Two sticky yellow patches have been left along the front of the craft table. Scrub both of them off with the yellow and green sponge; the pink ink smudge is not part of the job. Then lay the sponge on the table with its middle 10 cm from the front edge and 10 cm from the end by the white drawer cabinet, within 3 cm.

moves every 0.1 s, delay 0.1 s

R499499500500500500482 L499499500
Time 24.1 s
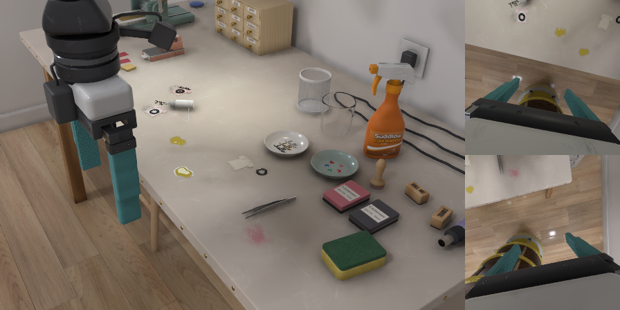C534 R463593369500600500555500416110e385484359 L426618489500600500555500416110e358498468

R504502503500500499500 L497499502
R513506506501501498500 L495500506
R523511511502502498500 L493500510
R532515515502502497500 L490499513
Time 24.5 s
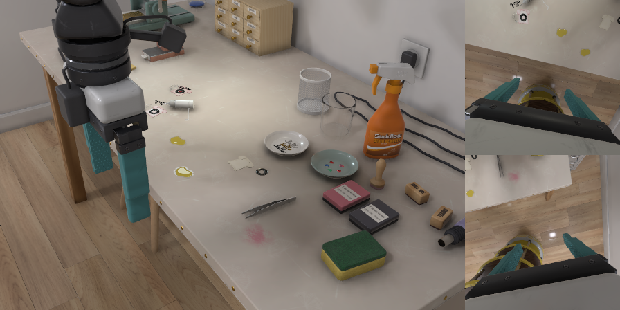C534 R469595372501600501553500416092e391486360 L425618491500600500555500416110e357498469

R538518518502502496500 L488499516
R541519519502502496500 L486500518
R542520520502502496500 L485500520
R543520520503503495500 L485499520
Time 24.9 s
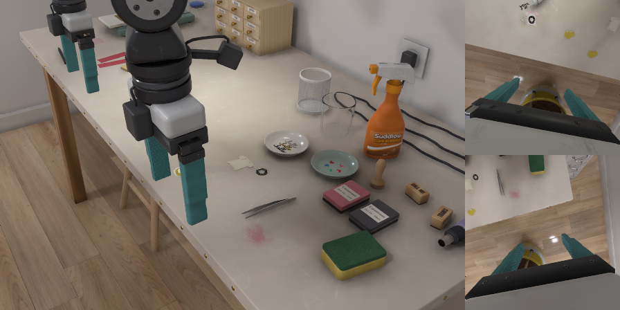C534 R488604380506600504551500414092e406495363 L419618499500600500555500416110e354497472

R542520519503503495500 L485499520
R543520519502503494500 L486499520
R543520520502502494500 L486499521
R543519520503502494500 L485499521
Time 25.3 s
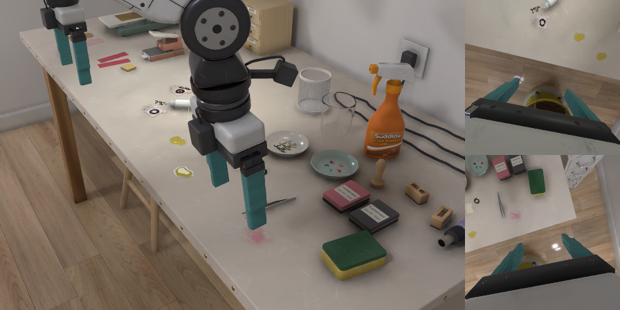C534 R505612388512599507547500412092e417503367 L414618507500600500555500416110e351497475

R543519519503503494500 L485499520
R542520519503503494500 L485500520
R542522519502502495500 L485500520
R542522518502502495500 L486499520
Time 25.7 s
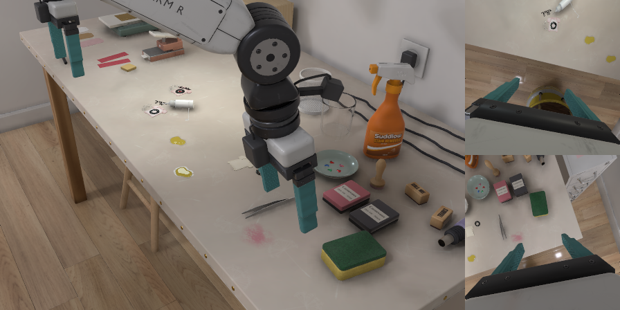C534 R524622396519598510544501410092e430517372 L408618516500600500555500416110e348497478

R541522518502503494500 L487499519
R540522517502503494500 L487499517
R535521515502502495500 L489499514
R529518513502502496500 L491500512
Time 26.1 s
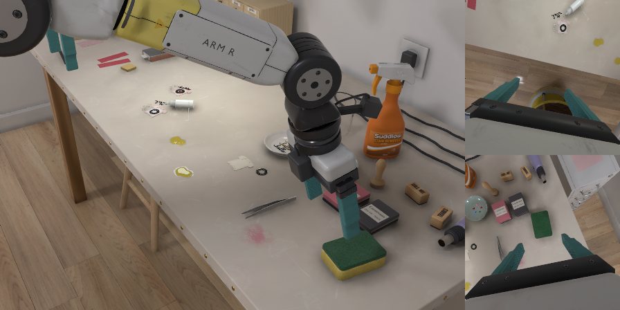C534 R544633405526596512541500409092e443541379 L402618525500600500555500416110e345498482

R523513510502501496500 L493500509
R516509507501501496500 L494500506
R509505503 L496499503
hold
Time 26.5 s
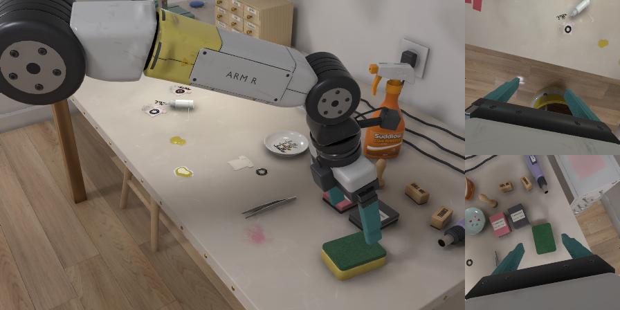C534 R552638408530594513539500408092e446552382 L400618528500600500555500416110e344498483

hold
R499498500501500499500
hold
hold
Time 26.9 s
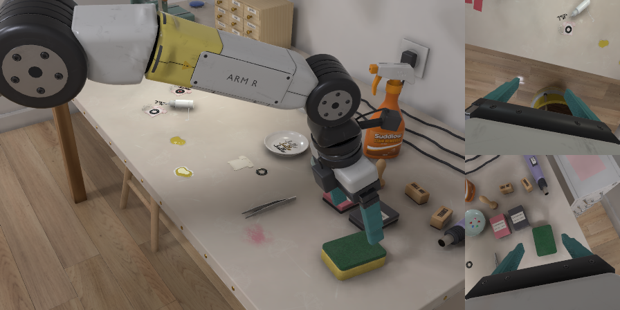C534 R552638408531594514539501408092e446552381 L400618528500600500555500416110e344498483

L498499500
hold
hold
R498500500
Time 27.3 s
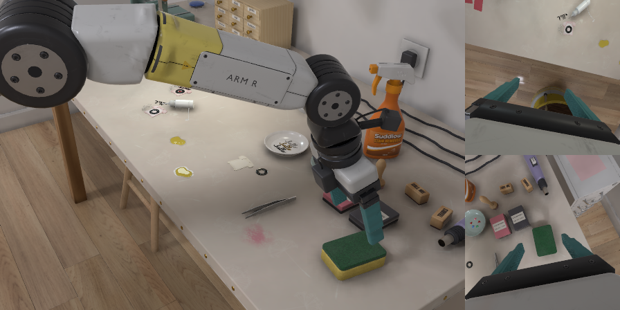C534 R552638408531594514539501408092e446552381 L400618528500600500555500416110e344498483

R500509500
R502519501
R502527501
R501529501
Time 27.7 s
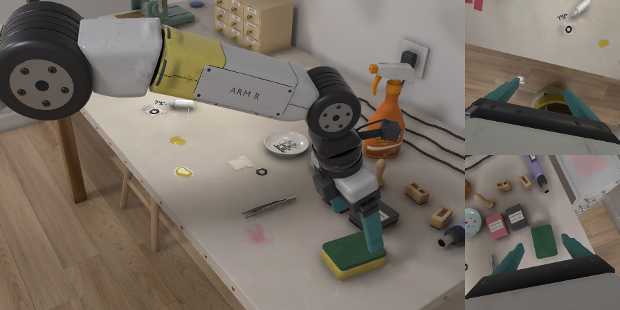C534 R553644409531594514539501408092e447556382 L400618528500600500555500416110e344498483

R500527500
R499523500
R498517500
R498511500
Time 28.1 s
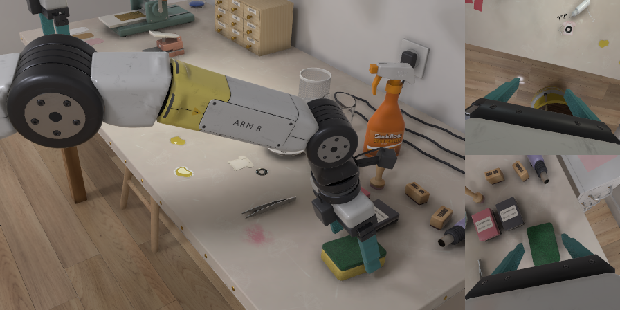C534 R553656409531594514539501408092e449566383 L400618528500600500555500416110e344498483

R498505499
hold
hold
hold
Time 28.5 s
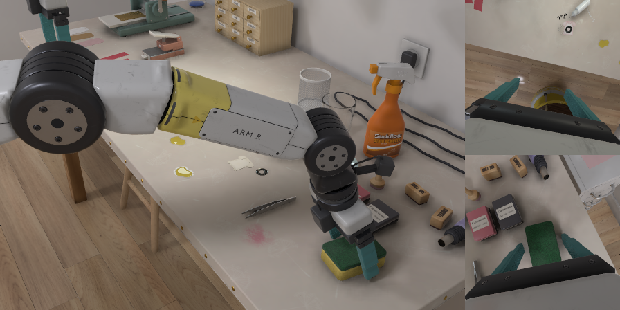C534 R553658409531594514539501408092e449568383 L400618528500600500555500416110e344498483

hold
hold
hold
R497498500
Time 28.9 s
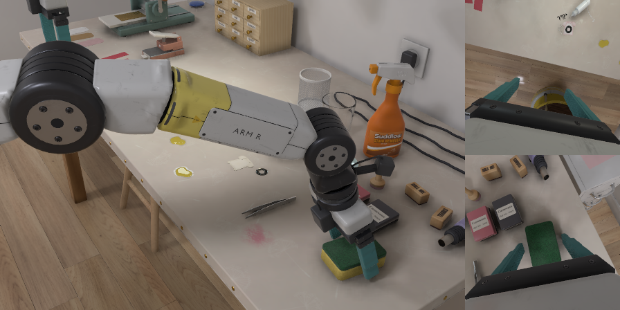C534 R553658409531594514539501408092e449568383 L400618528500600500555500416110e344498483

hold
R497498499
hold
hold
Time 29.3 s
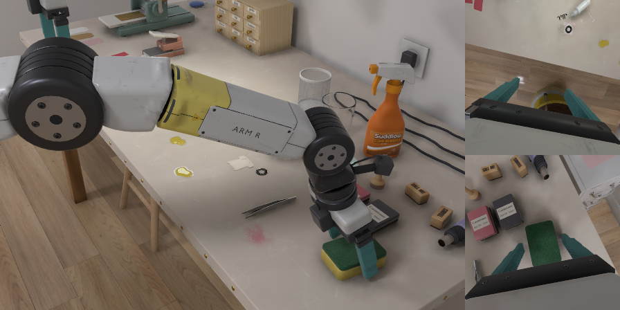C534 R553658409531594514539501408092e449567383 L400618528500600500555500416110e344498483

R498499500500501500460
R498499500500501500460
R498499500500500500460
R498499500500500500460
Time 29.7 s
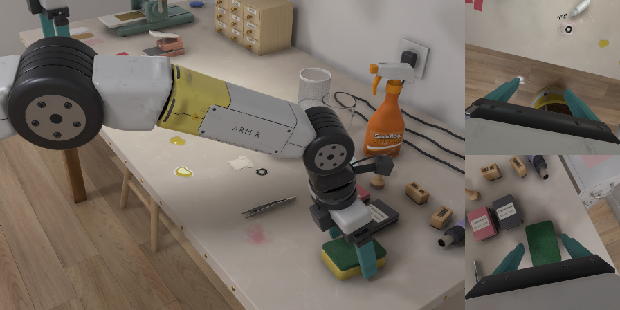C534 R553658409531594514538501408069e449567383 L400618528500600500555500416110e344498483

R498499500500500500469
hold
hold
R498499499
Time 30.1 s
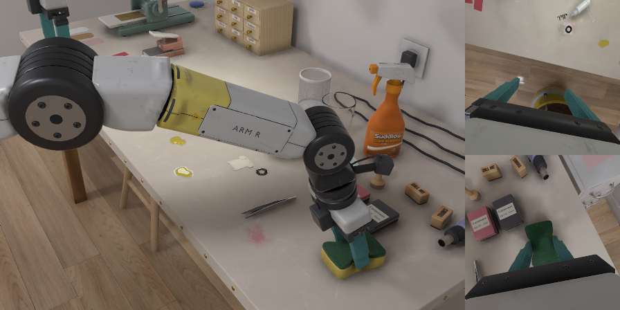C534 R553658409531594514538501408040e449567383 L400618528500600500555500416110e344498483

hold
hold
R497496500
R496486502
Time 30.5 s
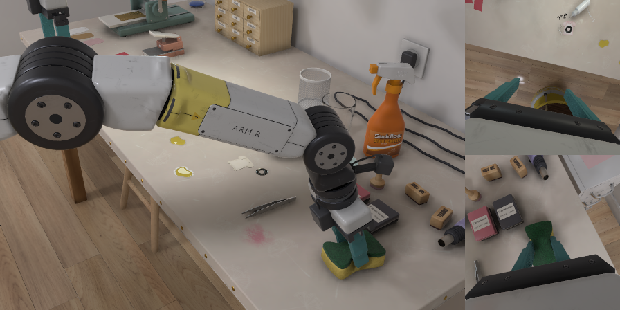C534 R553658409531594514538501408040e449567383 L400618528500600500555500416110e344498483

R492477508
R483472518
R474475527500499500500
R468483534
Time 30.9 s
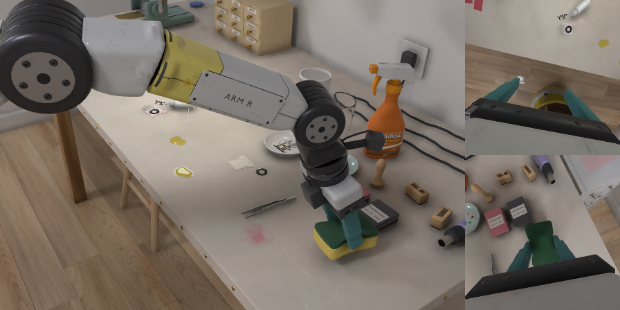C534 R546647416531594514539501408057e445550386 L400618528500600500555500416110e344498483

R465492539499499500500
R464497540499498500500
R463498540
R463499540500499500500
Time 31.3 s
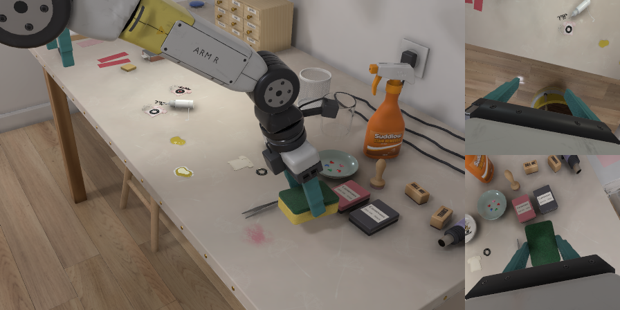C534 R533646431531594514541500409063e440540393 L400618528500600500555500416110e344498483

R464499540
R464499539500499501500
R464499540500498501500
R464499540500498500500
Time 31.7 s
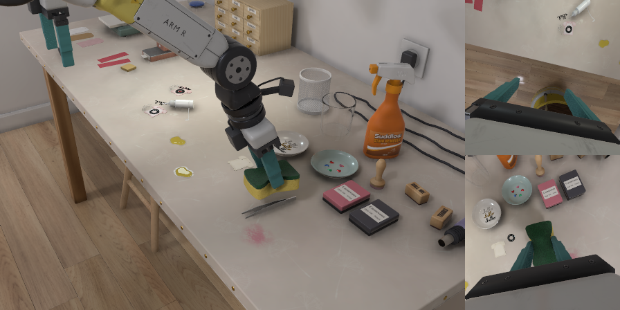C534 R517645449531594514542500409040e432532404 L400618528500600500555500416110e344498483

R464499540
R464499540500499500500
R464499539
R464499539500499500500
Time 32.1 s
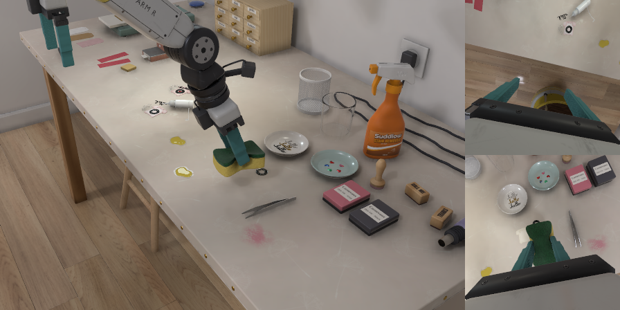C534 R502646468531594515544500410040e424528416 L400618528500600500555500416110e344498483

R464499540500498500500
R464499540
R464499539500499500500
R464500539
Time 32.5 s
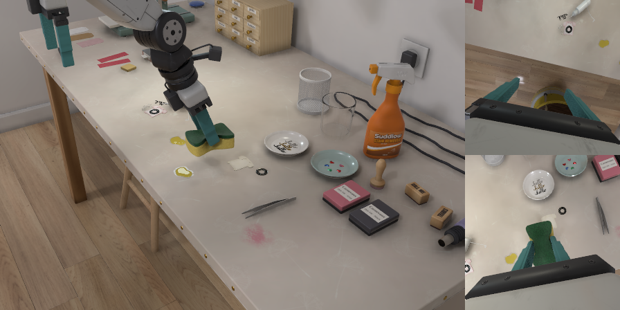C534 R484645488530594515546500411040e411527431 L400618528500600500555500416110e344498483

R465503538500499500500
R467509537500498500500
R472517531
R482525519
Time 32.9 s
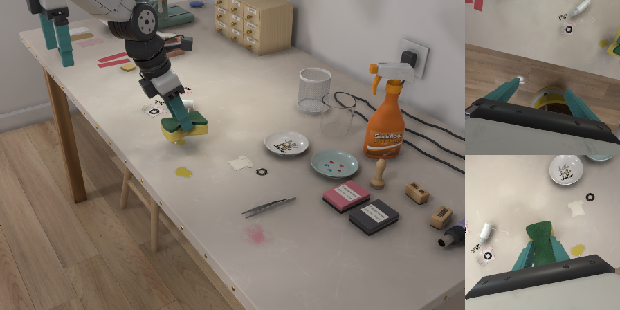C534 R470650504530594515547499412040e402532441 L400618528500600500555500416110e344498483

R491526508
R497522502 L500499498
R499514500501499500500
hold
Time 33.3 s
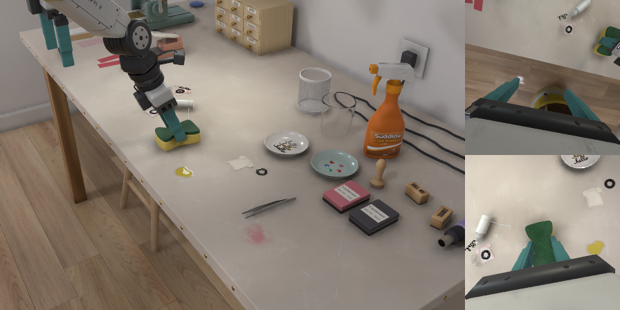C534 R468658507530594516547500412040e401538445 L400618528500600500555500416110e344498483

hold
hold
hold
R499503498
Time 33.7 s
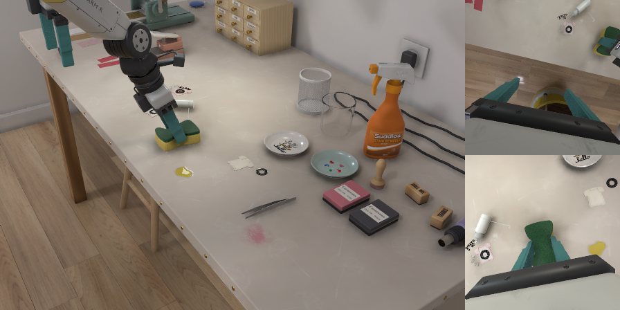C534 R468659507530594516548500412040e402538445 L400618528500600500555500416110e344498483

hold
R502503499
R506503502
R506502502
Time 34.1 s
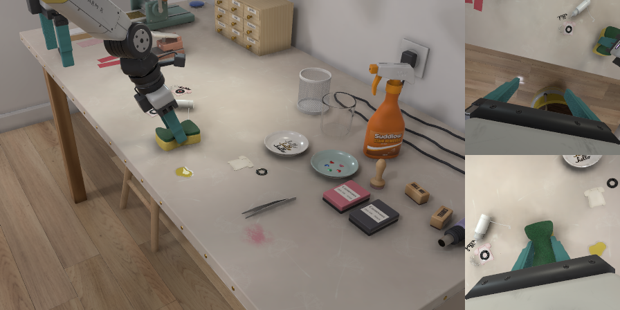C534 R469659507530594516548500412040e402539445 L400618528500600500555500416110e344498483

R500502498
R493502494
R488502491
R488503491
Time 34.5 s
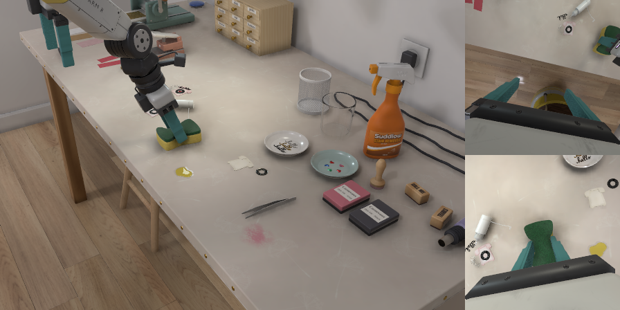C534 R468659507530594517548500412040e402539445 L400618528500600500555500416110e344498483

R494503496
R504502502
R512502506
R514502505
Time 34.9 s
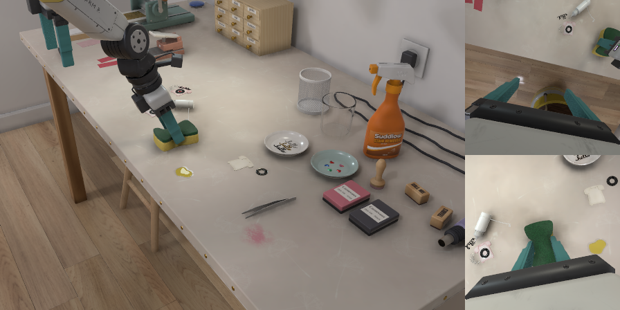C534 R468659508530594516548500412040e402539445 L400618528500600500555500416110e344498483

R509502498
R499502490
R487502486
R482502488
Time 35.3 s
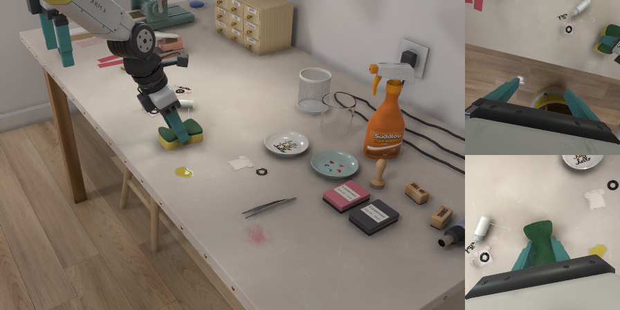C534 R468659506530594517548500412040e402538444 L400618528500600500555500416110e344498483

R485502497
R496502506
R510502511
R517502509
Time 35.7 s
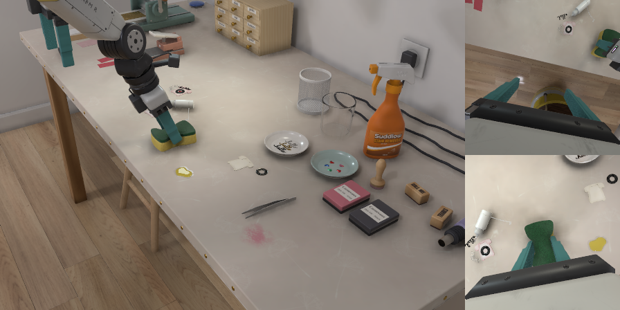C534 R466659507530594516548500412040e400537445 L400618528500600500555500416110e344498483

R517502500
R508502490
R493502483
R483502484
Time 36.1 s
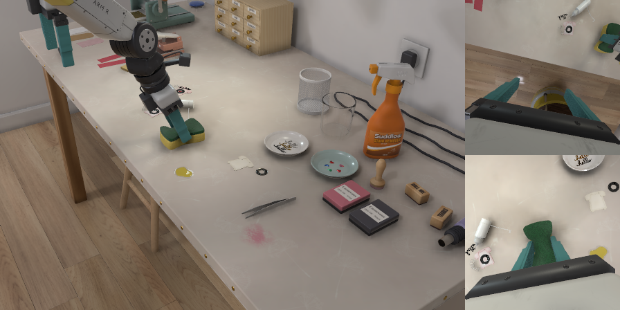C534 R470659506530594517548500412040e403539444 L400618528500600500555500416110e344498483

R480502493
R488502502
R502502510
R513502511
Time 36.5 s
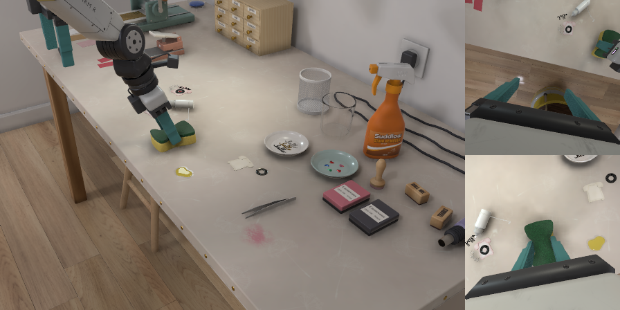C534 R466659507530594516548500412040e400538446 L400618528500600500555500416110e344498483

R519502506
R514502497
R500502489
R492495483
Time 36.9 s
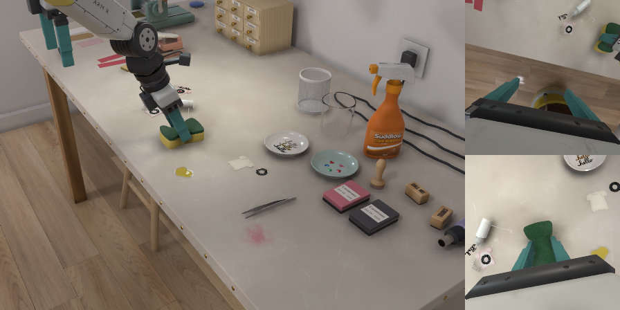C534 R471659508530594517548500412040e404541445 L400618528500600500555500416110e344498483

R495482478
R502475470
R507479459
R508490451
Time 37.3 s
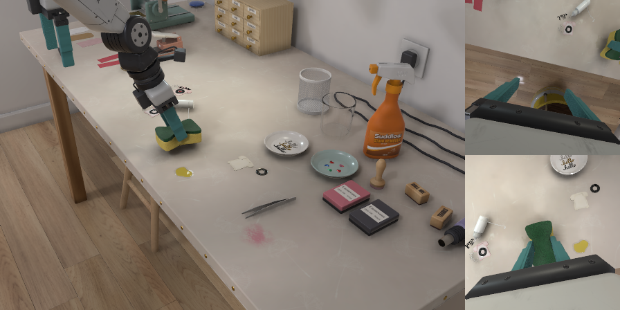C534 R470652498530594517548500412040e402531440 L400618528500600500555500416110e344498483

R508499451
R507507457
R505515468
R503518480
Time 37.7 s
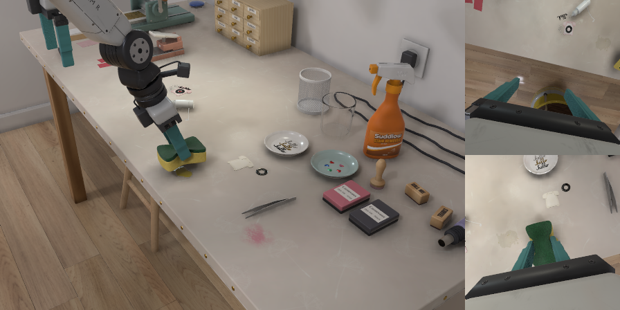C534 R473654477530594517548500412040e409523429 L400618528500600500555500416110e344498483

R501517491
R501512498
R503507501
hold
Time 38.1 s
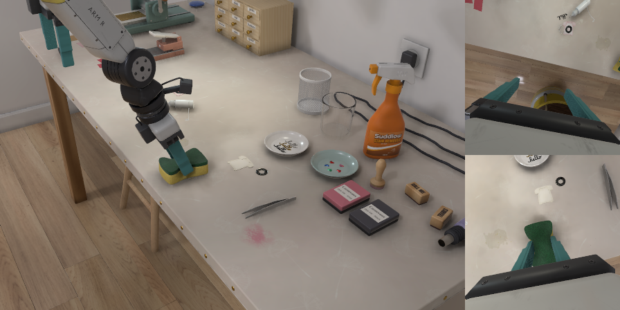C534 R474659475530594517548500412040e411525429 L400618528500600500555500416110e344498483

R499503498
R495503496
R492503494
hold
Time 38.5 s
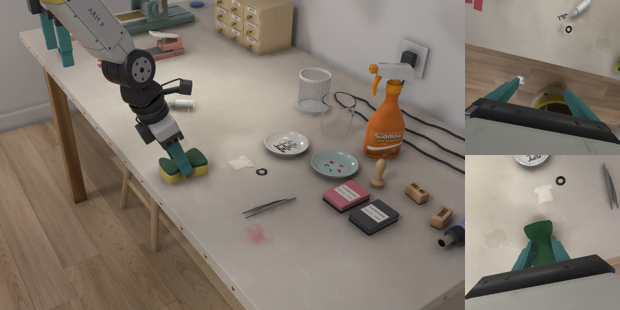C534 R474659475530594517548500412040e411525429 L400618528500600500555500416110e344498483

R499502499
R502502501
hold
hold
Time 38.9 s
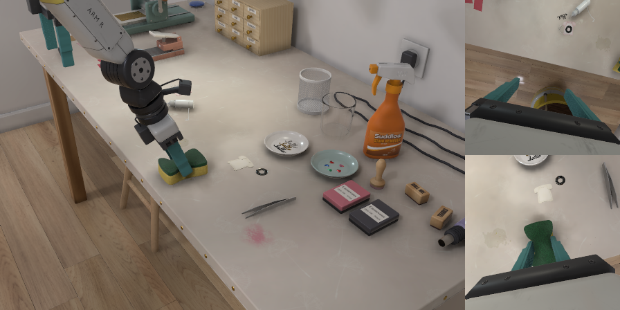C534 R474659475530594517548500412040e410525430 L400618528500600500555500416110e344498483

hold
hold
R504502501
R508502503
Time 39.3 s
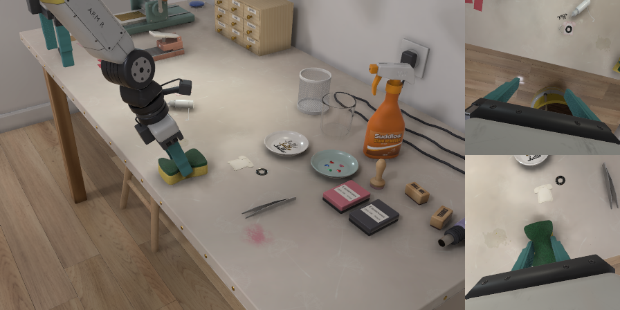C534 R474659475530594516548500412040e411526429 L400618528500600500555500416110e344498483

R505502502
R498502498
R491502494
R486502491
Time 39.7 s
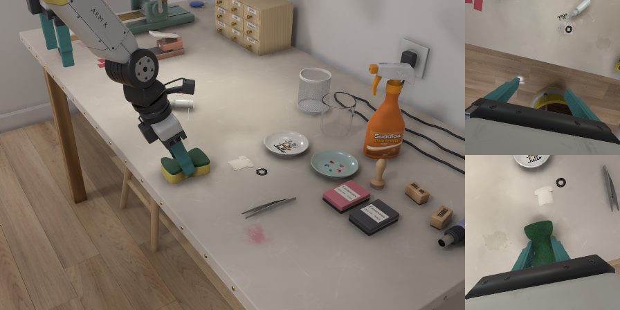C534 R475659475530594517548500412040e411526429 L400618528500600500555500416110e344498483

R486502493
R491502498
R501503504
R510503509
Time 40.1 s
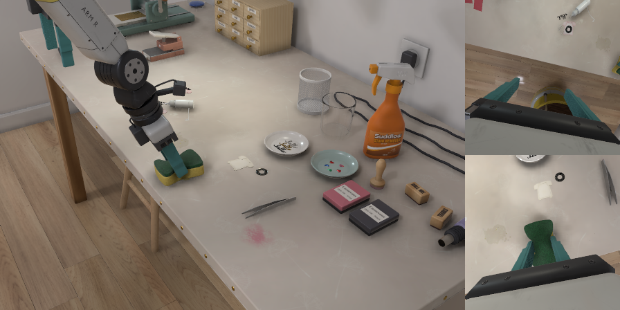C534 R472659474530594517548500412040e409525430 L400618528500600500555500416110e344498483

R515502508
R516502504
R507502494
R496502487
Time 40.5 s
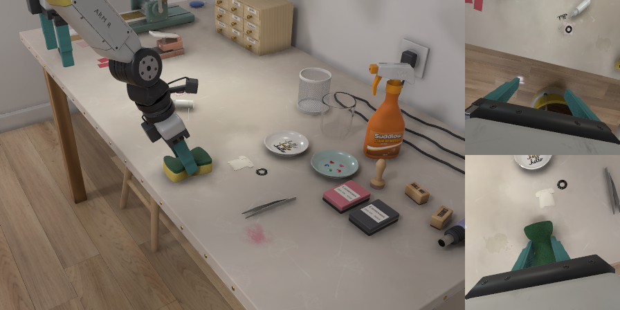C534 R477659476530594517548500412040e412527429 L400618528500600500555500416110e344498483

R485502485
R479502489
R483502498 L499499499
R492502507
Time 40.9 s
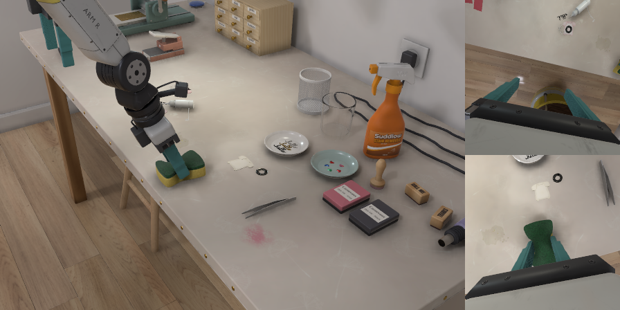C534 R471659472531594517548500412040e410524429 L400618528500600500555500416110e344498483

R505503512
R515502513
R517502506
R514502498
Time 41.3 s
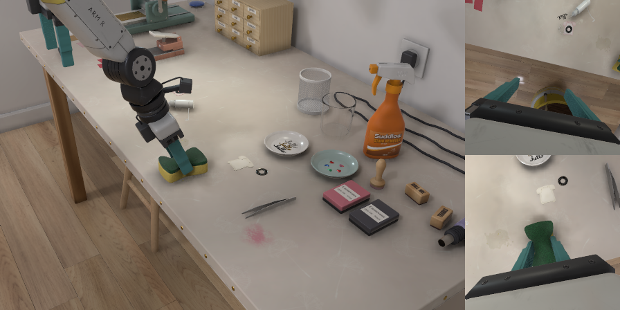C534 R475659477530594516548500412040e411527430 L400618528500600500555500416110e344498483

R502501492
R492499487
R494485486
R502470485
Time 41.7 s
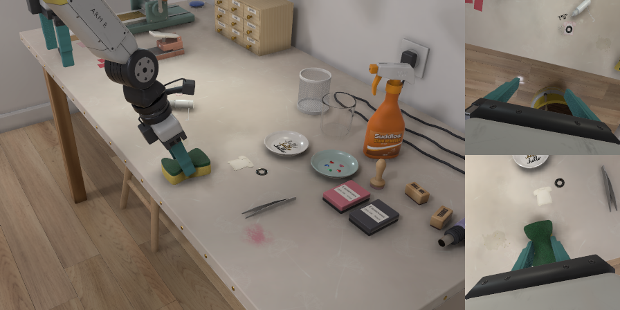C534 R475657473530594517548500412040e411523428 L400618528500600500555500416110e344498483

R514467478
R523474468
R528485461
R530493459
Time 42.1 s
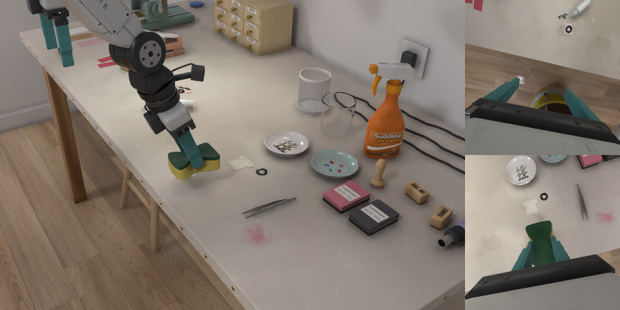C534 R484646460530594516548500412040e415516415 L400618528500600500555500416110e344498483

R530498458
R530499457
R530499458
R530499458
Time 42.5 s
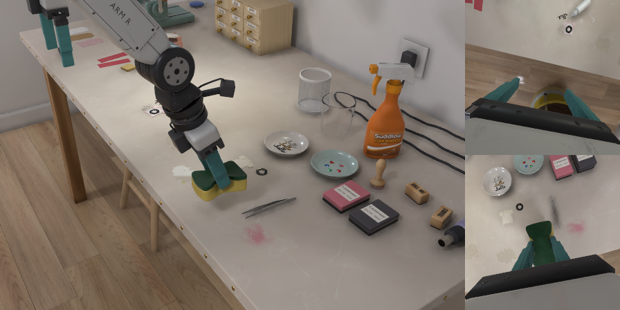C534 R496646444530594516548500412040e422517404 L400618528500600500555500416110e344498483

R530499458
R530499458
R530499458
R530499458
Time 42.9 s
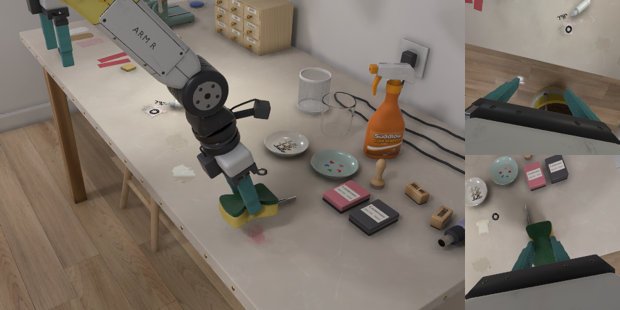C534 R511645423530594516548500412040e432521385 L400618528500600500555500416110e344498483

R530499458
R529500458
R530500458
R530500459
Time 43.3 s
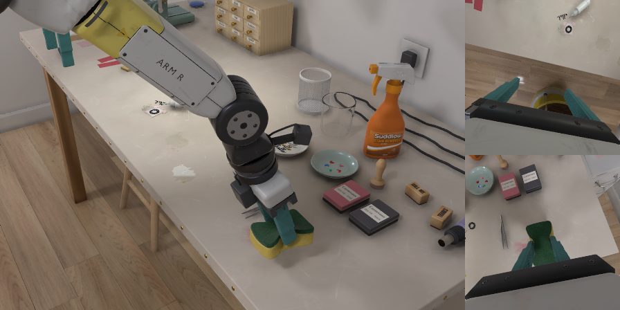C534 R523646407530594516548500412040e436526375 L400618528500600500555500416110e344498483

R528504461
R525510464500501499500
R518517474
R511522484
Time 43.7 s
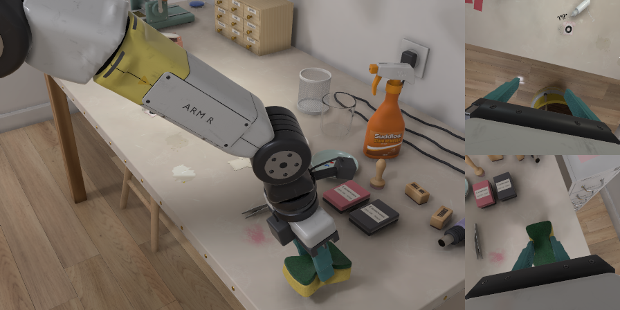C534 R536650390530594516547500412040e442538363 L400618528500600500555500416110e344498483

R504520493
R500515499
R499507500
hold
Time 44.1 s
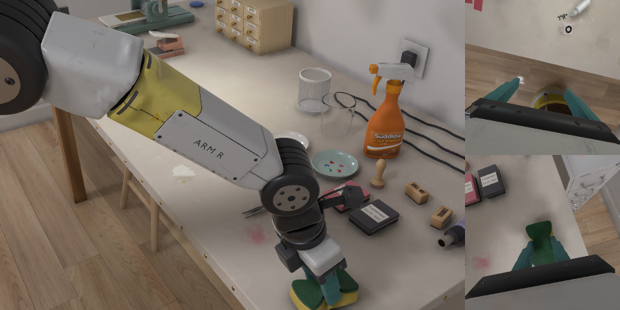C534 R537657388530594516547500412040e444544362 L400618528500600500555500416110e344498483

hold
hold
hold
hold
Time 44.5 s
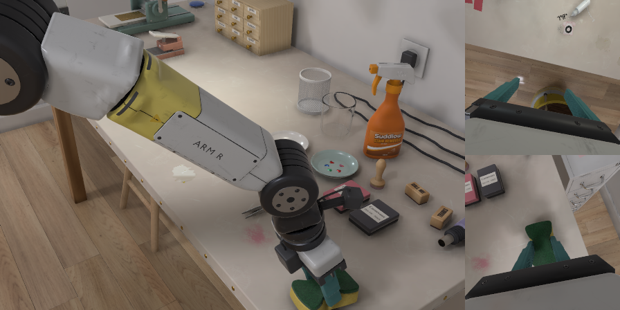C534 R537657388530594516547500412040e444544362 L400618528500600500555500416110e344498483

hold
hold
R499500500500500500540
R499500500500500500540
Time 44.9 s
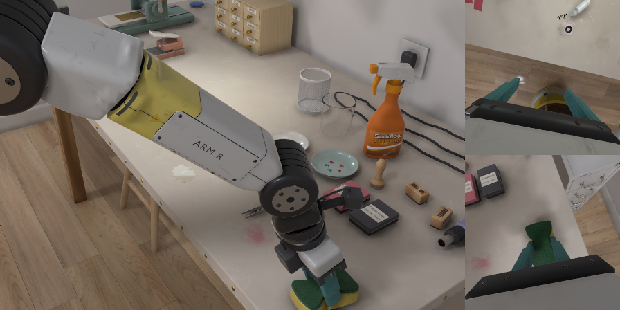C534 R537657388530594516547500412040e444544362 L400618528500600500555500416110e344498483

R499499500500500500540
R499499500500500500540
R499500500500500500540
R499499500500500500537
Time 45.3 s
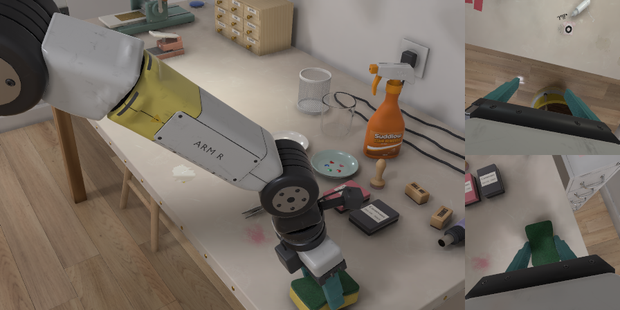C534 R537658388530594516547500412066e444544362 L400618528500600500555500416110e344498483

hold
hold
hold
hold
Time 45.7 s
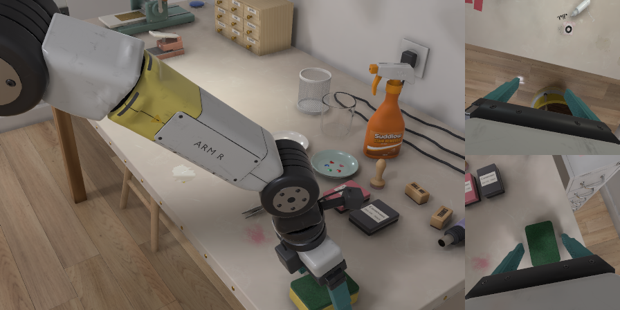C534 R537658388530594516547500412092e444544363 L400618528500600500555500416110e344498483

R499494500
R499485500
R498473500e495488497
R498462500
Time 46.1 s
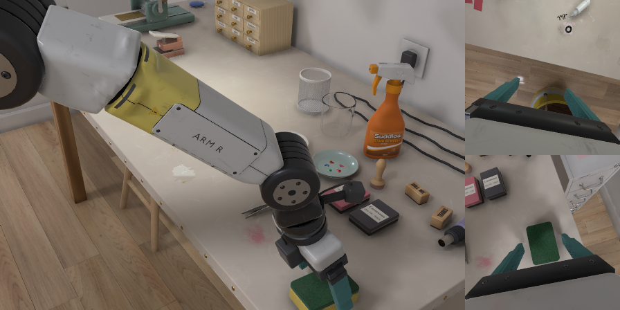C534 R537651388530594516547500412092e443540362 L400618528500600500555500416110e344498483

R496456497
R494455497
R493459496
R492465495
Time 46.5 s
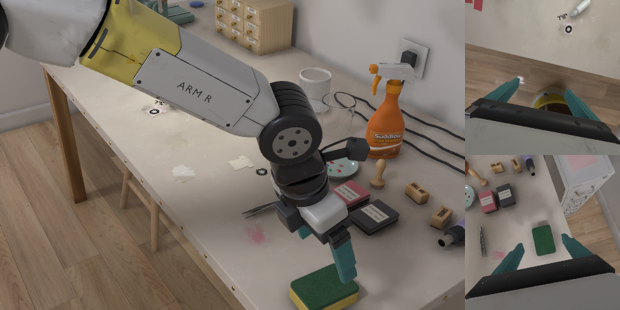C534 R536635387531594516547500412092e439531360 L400618528500600500555500416110e344498483

R492473496
R494480497
R496488498
hold
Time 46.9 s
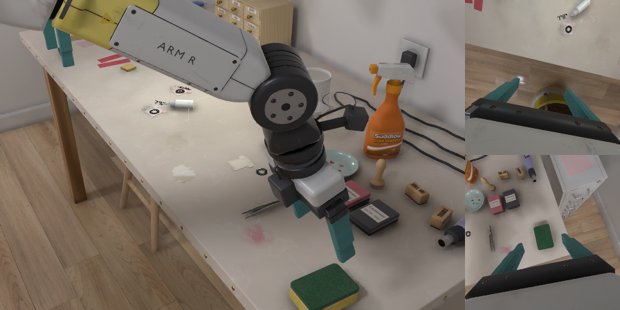C534 R533624385530594516547500412092e433522359 L400618528500600500555500416110e344498483

hold
hold
hold
hold
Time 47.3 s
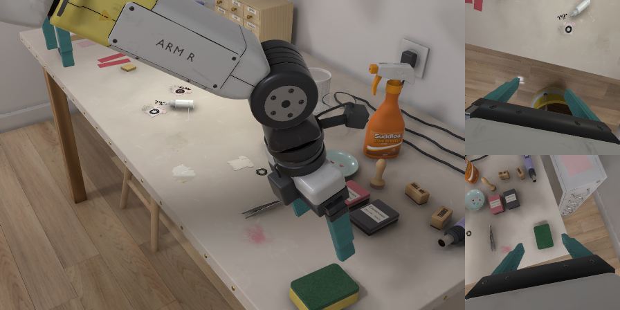C534 R533624385530594516547500412092e433522359 L400618528500600500555500416110e344498483

hold
R499499500
hold
hold
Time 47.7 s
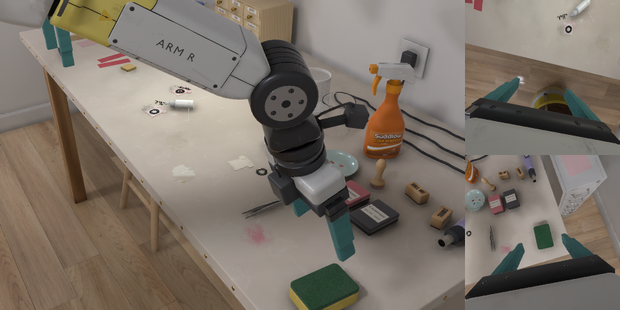C534 R533624385530594516547500412092e433522359 L400618528500600500555500416110e344498483

R499499500
hold
hold
hold
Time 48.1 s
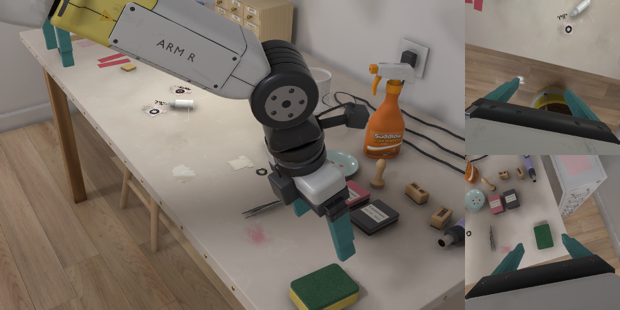C534 R533624385530594516547500412092e434522359 L400618528500600500555500416110e344498483

hold
hold
hold
hold
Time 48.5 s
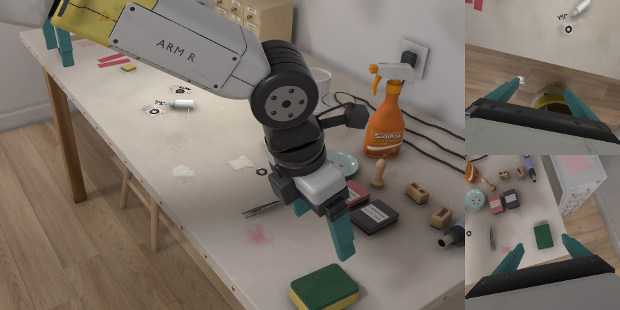C534 R533624385530594516547500412092e434522359 L400618528500600500555500416110e344498483

hold
hold
hold
hold
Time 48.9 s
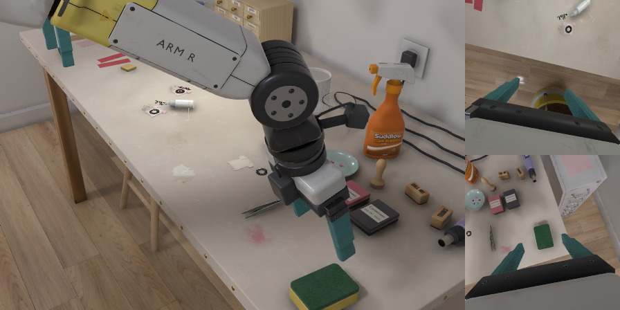C534 R533624385530594516547500412092e434522359 L400618528500600500555500416110e344498483

done
